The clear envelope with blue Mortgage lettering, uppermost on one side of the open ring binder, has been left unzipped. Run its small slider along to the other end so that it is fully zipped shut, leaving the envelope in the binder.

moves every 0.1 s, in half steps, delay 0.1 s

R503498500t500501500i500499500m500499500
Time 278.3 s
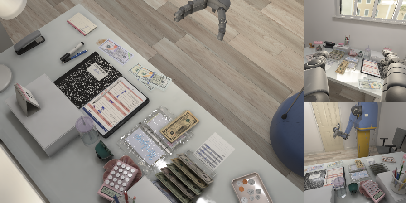C559 R537756483445508417416493555152t500408677i515590678m485590678e675802581

R500498493t500509500i500491500m500491500
R493498482503500500500t500512500i500488500m500488500
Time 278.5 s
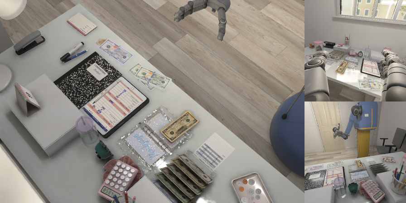C559 R537757483445508417416494554152t500409677i515589678m485589678e675802581

R482500464508502499500t500511500i500489500m500489500
R469504445512502497500t500509499i500490499m500490499
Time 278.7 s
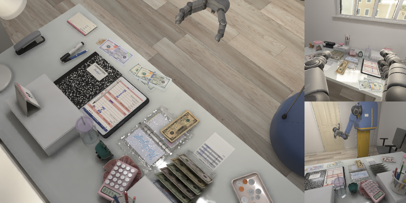C559 R536757482445508417416493554143t500416677i515582679m485582679e673803580

R459508428515502496500t500507500i500489500m500489500
R452512413519502494500t500506500i500489500m500489500
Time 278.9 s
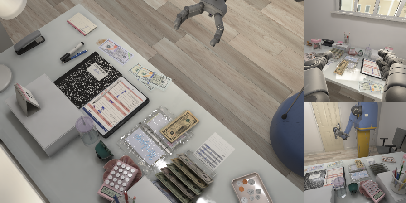C559 R531758474445513418417491555128t500423677i515574678m485574678e667803579

R449514408521504495500t500506500i500489500m500489500
R449514408521504495500t500507500i500489500m500489500
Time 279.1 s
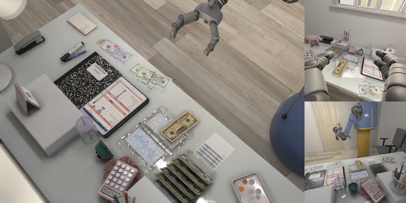C559 R526760465445520419417489554118t500427677i515567678m485567678e656802577

R452518407519502494500t500507500i500489500m500489500
R452520410519502494500t500508500i500489500m500489500e397488451
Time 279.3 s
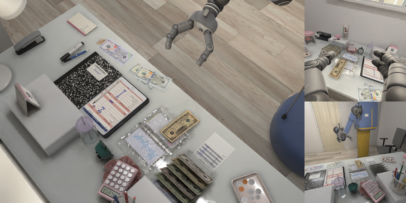C559 R521762457444525421417487555109t500430677i515562678m485562678e644802573

R450522409521504495500t500508500i500495500m500495500e398486442
R450524409521504495500t500509500i500495500m500495500e402484440
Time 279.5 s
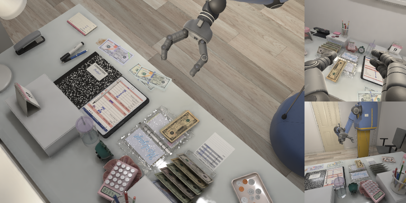C559 R514765445444533424417485554096t500436677i515554678m485554678e634801568

R451528412521504495500t500509500e407482437
R452532413520504493500t500498500i500499500m500499500e415482430
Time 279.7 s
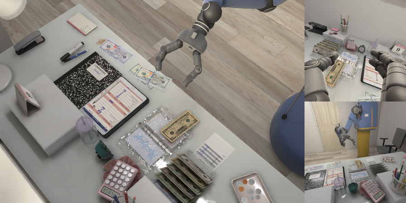C559 R508769435444539427418482554089t500441677i515553678m485553678e623799561

R454536414520502493500t500505499i500493499m500493499
R454540414521502495500t500502500i500499500m500499500
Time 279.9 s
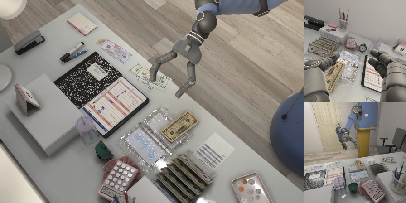C559 R504772428444544430418481554086t500443677i515552678m485552678e614798553

R456546415521504495500t500504500
R457548416521504495500t500504500i500499500m500499500
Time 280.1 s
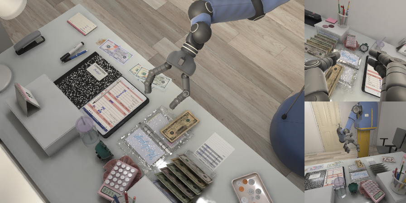C559 R497778417444552435418477552081t500445677i515549678m485549678e607796545

R459552420521502495500t500503500i500501500m500501500
R460560423522502494500
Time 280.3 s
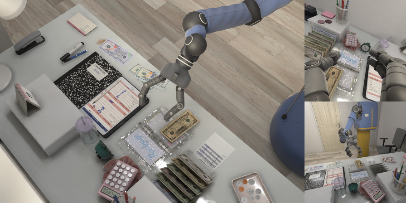C559 R492784408445558440418475551080t500447677i515549678m485549678e601794537

R464562434519504494500
R470560440518504496500
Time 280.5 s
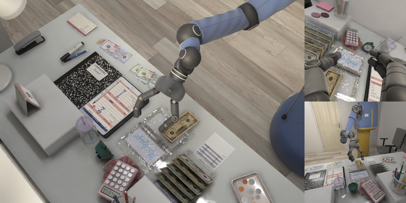C559 R489790402446562444418474550079t500448677i515550678m485550678e596792528

R477552453515502496500
R485540467511502498500e479486472
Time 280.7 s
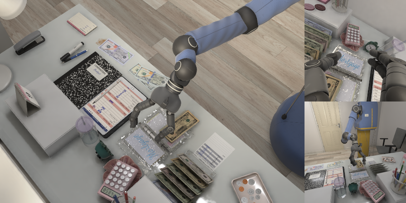C559 R485797396446567449418472549079t500448677i515550678m485550678e593791521

R493526480506502499500e486490485
R498514489503502500500e492494491
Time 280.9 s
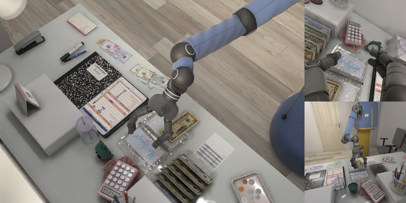C559 R483803391447570452418470548079t500448677i515550678m485550678e591789518

R501504496503500500500
hold
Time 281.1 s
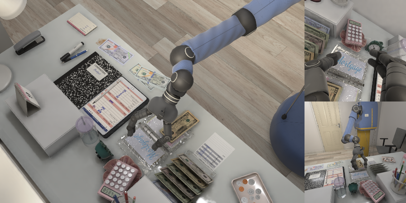C559 R482804391447571453418470549079t500448677i515550678m485550678e590789517

hold
hold
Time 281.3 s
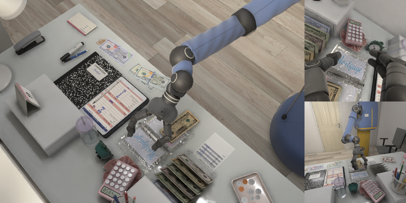C559 R482804391447571454418470548079t500448677i515550678m485550678e590788516

hold
hold
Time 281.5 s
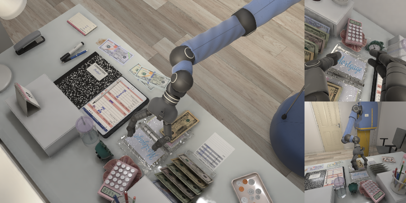C559 R482804390447571453418470548079t500448677i515550678m485550678e590788516

R504492501
hold
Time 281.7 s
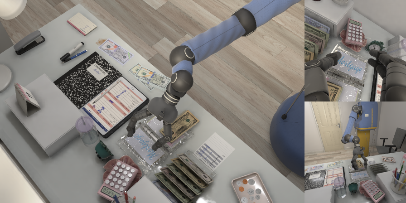C559 R482804391447571453418470548079t500448677i515550678m485550678e590788516

R504494501
hold
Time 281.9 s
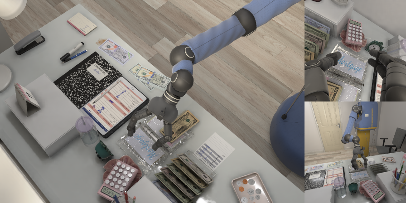C559 R483803391447571453418470548079t500448677i515550678m485550678e590788516

hold
R494504488
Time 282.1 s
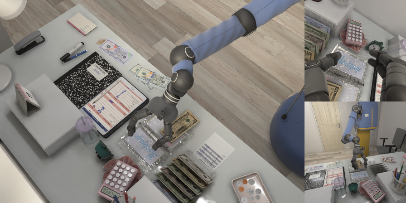C559 R483803391447571453418470548079t500448677i515550678m485550678e590788516

R486514475
R479526465
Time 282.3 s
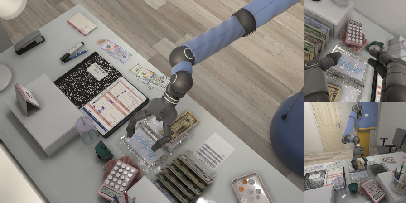C559 R482805389447571453418470548079t500448677i515550678m485550678e589788516

R475536459
R478538462
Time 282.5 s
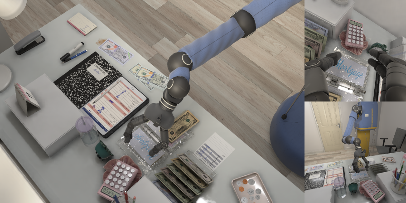C559 R479808385447571454418470548079t500448677i515550678m485550678e588787513

R483530470
R490526483
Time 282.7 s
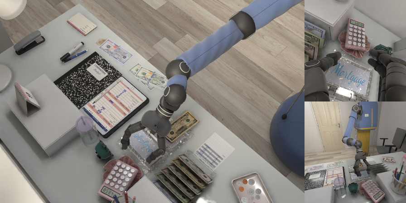C559 R476813381447571454417470548079t500448677i515550678m485550678e587786510

R497522490
R500516497e496496505
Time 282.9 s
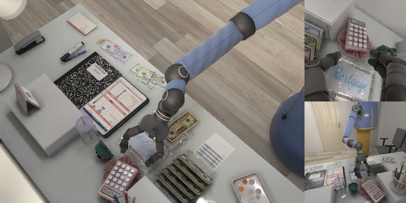C559 R475815379447571454417470548079t500448677i515550678m485550678e587786509

R503512500
R502510501
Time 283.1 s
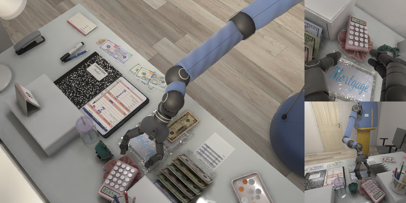C559 R475818379447571454418470548079t500448677i515550678m485550678e586786509

R503508500
R502506501t500499500
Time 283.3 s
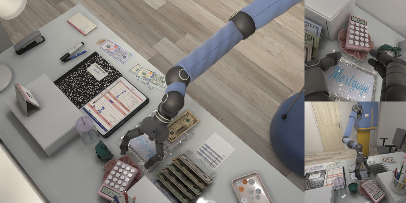C559 R475819379447571453418470548079t500449677i515550678m485550678e586786510

R499506504
R496506509
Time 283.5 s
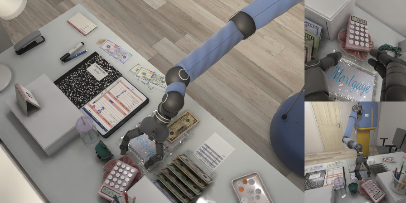C559 R475819379447571453418471548077t500450676i515550678m485550678e587786509

R492504511t500497500
R494504511t500496500
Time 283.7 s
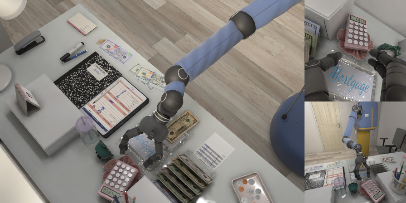C559 R474819380447571453418471548077t500451676i515550678m485550678e586786510

R497504508
R499504504t500496501
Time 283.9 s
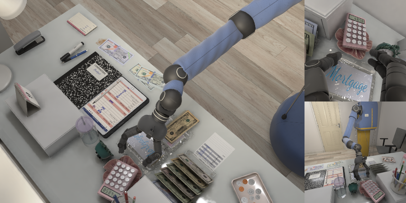C559 R473819381447571453418471549078t500450676i515550678m485550678e586785510

R500504503502500501500t500496501
hold
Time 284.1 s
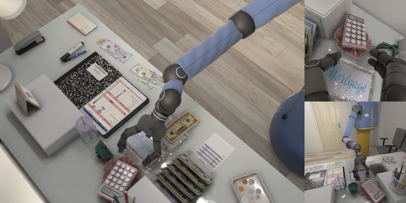C559 R472819381447571453418471549079t500449676i515550678m485550678e586785510

hold
R502506504
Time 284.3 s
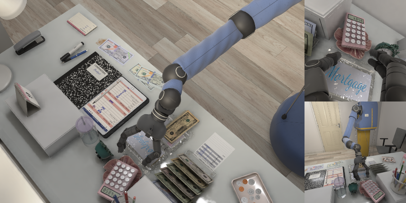C559 R472819382448571453418471549079t500448677i515550678m485550678e586785510

R497508510503502502500
R490508517503504502500
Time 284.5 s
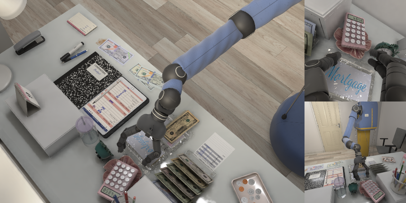C559 R472819382447571453418472549079t500448677i515550678m485550678e586785510

R486508522503504502500t500497500
R483508527503504502500
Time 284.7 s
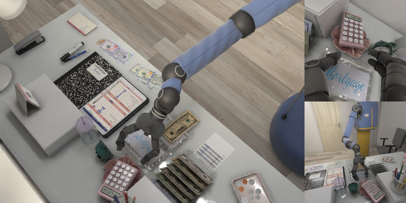C559 R470819384447571453418472550079t500448677i515550678m485550678e586785511

R481508529503506502500e491492518
R480508530503506502500
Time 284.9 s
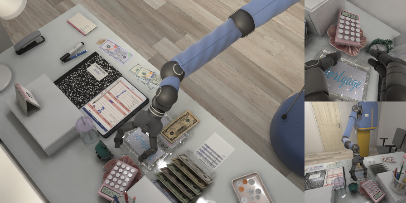C559 R468819387446571454419472552079t500448676i515550678m485550678e586785512

R479508532503506502500t500497501
R481508533503506502500
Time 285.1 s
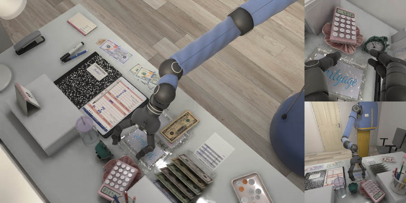C559 R466819390445571455420472554080t500448676i515550678m485550678e585784514

R481508533505506504500
R479508532505506504500
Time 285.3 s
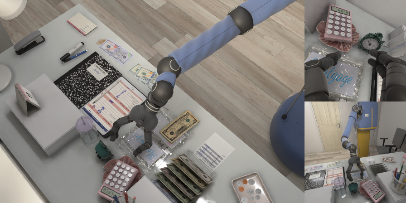C559 R463819393444570456422472555079t500448677i515550678m485550678e585784515

R480508530503506502500
R480508530503506502500
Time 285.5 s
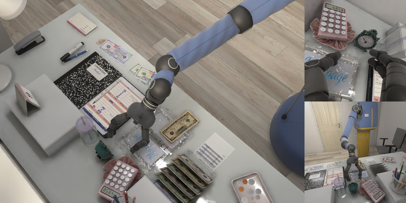C559 R461819397443570458423472557080t500448677i515550678m485550678e585784516

R480508530505506504500
R479508532505506504500e488488516
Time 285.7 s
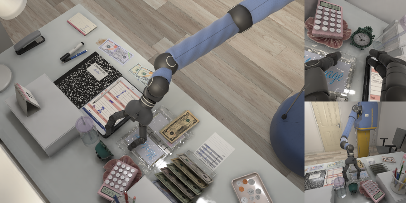C559 R458819400442570459424472559080t500448677i515550678m485550678e585784517

R479508532505506504500
R479508532505506504500
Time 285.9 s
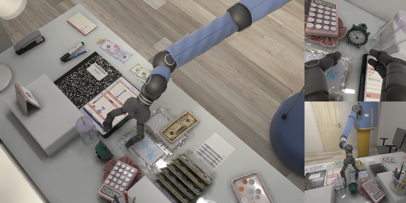C559 R457819402442570460425472560080t500448677i515550678m485550678e584783519

R480508530504506501500
R483508527
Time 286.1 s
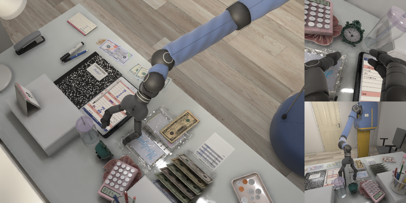C559 R453819406440570461427472562080t500448677i515550678m485550678e583782520

R486508522505504504500
R493508517t500498500
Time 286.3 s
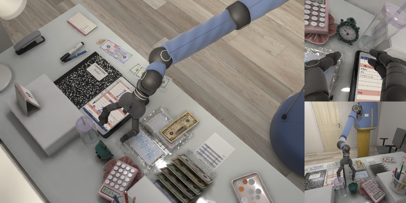C559 R451819409440571462427473563080t500447677i515550678m485550678e583782520

R496508512t500498500
R498506506
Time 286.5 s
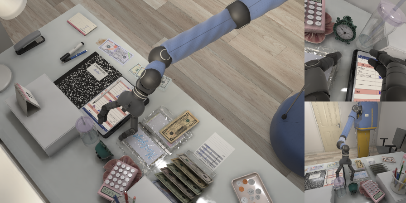C559 R450819410440570462428472564080t500448677i515550678m485550678e583782521

R500502503506502502500
R503492502
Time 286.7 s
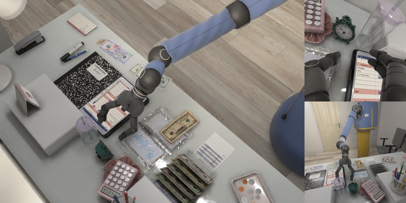C559 R450819411440570463428472564081t500447676i515550678m485550678e583782521

R504482501t500499500
R514466501e494494508
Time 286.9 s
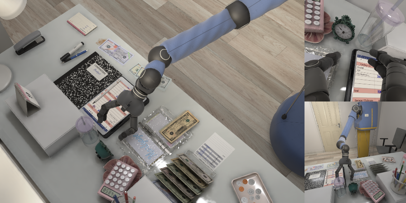C559 R450818411439571464429471564081t500446677i515550678m485550678e583782521

R527454500t500501500
R543454502t500502500
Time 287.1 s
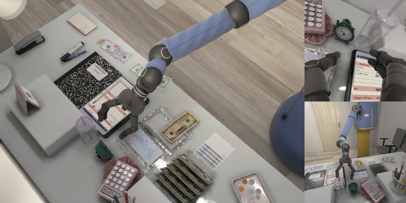C559 R452815411439571465429470564082t500446677i515550678m485550678e582781522

R557460500
R554470500
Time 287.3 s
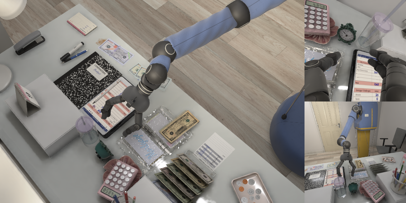C559 R457810411439570464429470564081t500447677i515550678m485550678e584783523

R543480499
R527490500
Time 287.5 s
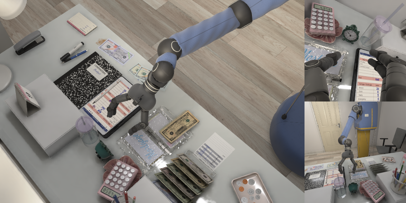C559 R462807411438570465429470564080t500447677i515550678m485550678e586785525

R516494499
hold
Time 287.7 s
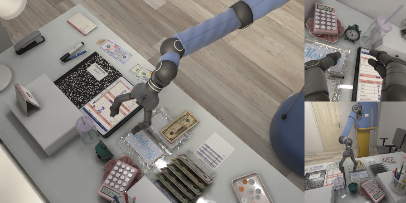C559 R464807411439571465429470563080t500447677i515550678m485550678e588786525

hold
hold
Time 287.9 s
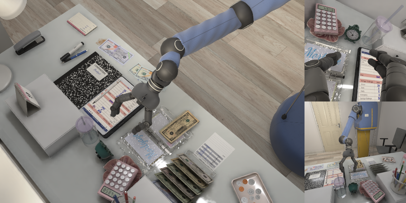C559 R465807411439571465429470563080t500447677i515550678m485550678e588786525

hold
R508484503t500496500i500505500m500505500e496496502
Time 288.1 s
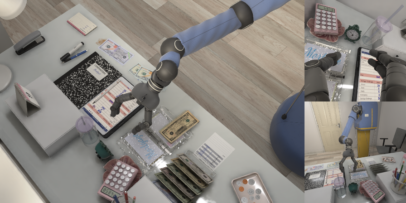C559 R465807411439571465429470563080t500447677i515550678m485550678e588786525

R514468505t500488500i500513500m500513500e497498500
R523450512t500480500i500521500m500521500e504502495
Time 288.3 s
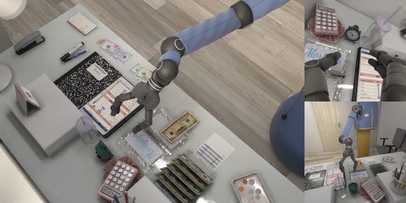C559 R465805412439571465429470564084t500446677i515552678m485552678e588786525

R533438517t500476500i500525500m500525500e509510487
R547430524t500473500i500524500m500524500e516516482
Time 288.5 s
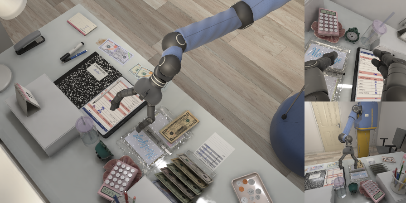C559 R468799413439570465429470563110t500433677i515566679m485566679e589787525

R556430532t500483501i500520500m500520500e523522472
R561434535t500489500i500513499m500513499e528524461
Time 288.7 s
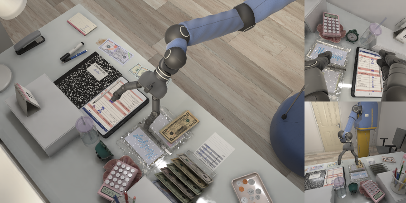C559 R473792416438570464429470563143t500416677i515582679m485582679e591788524

R561446535e531526448
R559458534t500497499e527524443
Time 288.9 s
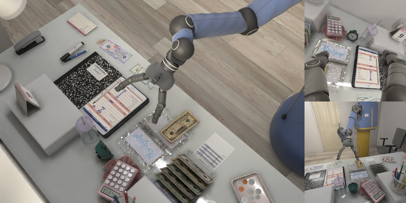C559 R480785419438570464429470563152t500410677i515590678m485590678e594791520

R555466530e519516444
R542476524e502502474
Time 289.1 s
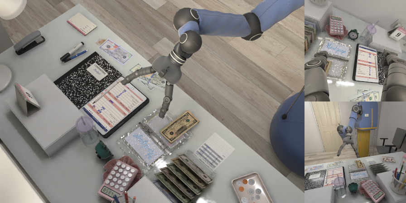C559 R486781423438570464429470563152t500409677i515590678m485590678e598794515

R528486516e486490505
R516494509e483488510
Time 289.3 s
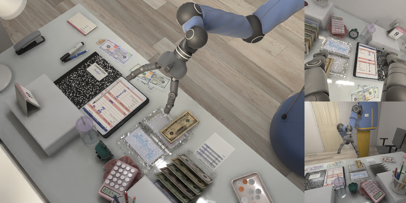C559 R490779426438570464429470564152t500408677i515591678m485591678e599795513

hold
hold
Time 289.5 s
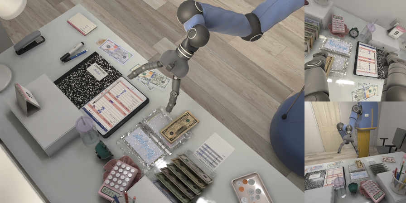C559 R491779426438570464429470564152t500408677i515591678m485591678e598794514

hold
hold
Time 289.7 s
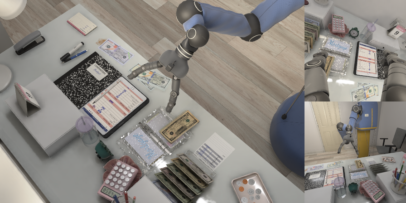C559 R491779426439570464429470563152t500408677i515591678m485591678e597794514

hold
hold
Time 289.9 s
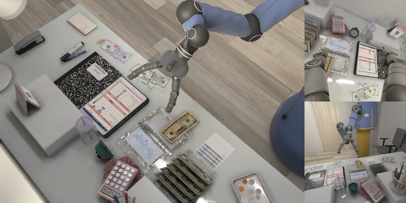C559 R491779426439571464429470563152t500408677i515591678m485591678e597794514

hold
hold
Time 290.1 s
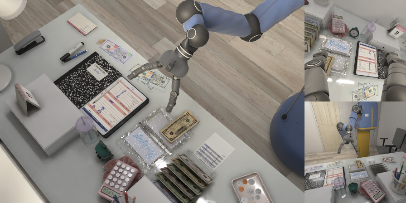C559 R491779426439571465429470563152t500408677i515591678m485591678e597794513

hold
hold
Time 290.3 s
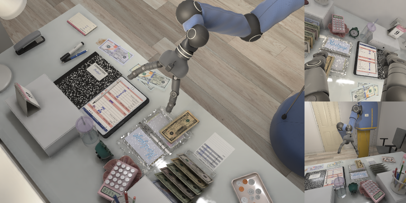C559 R491779426439571465429470563152t500408677i515591678m485591678e597794513

hold
hold
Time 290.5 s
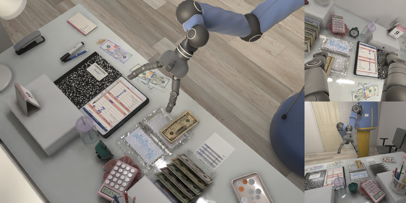C559 R491779426439571465429470563152t500408677i515591678m485591678e597794513

hold
hold
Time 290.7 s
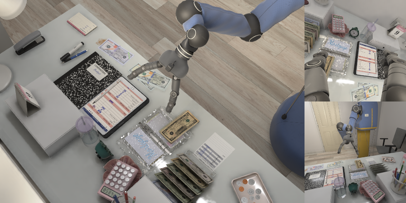C559 R491779426439571465429470563152t500408677i515591678m485591678e597794513

hold
hold
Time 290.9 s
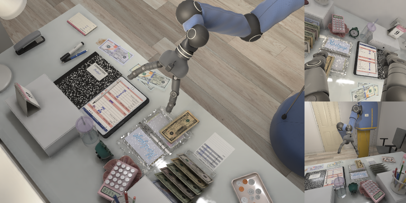C559 R491779426439571465429470563152t500408677i515591678m485591678e597794513

done
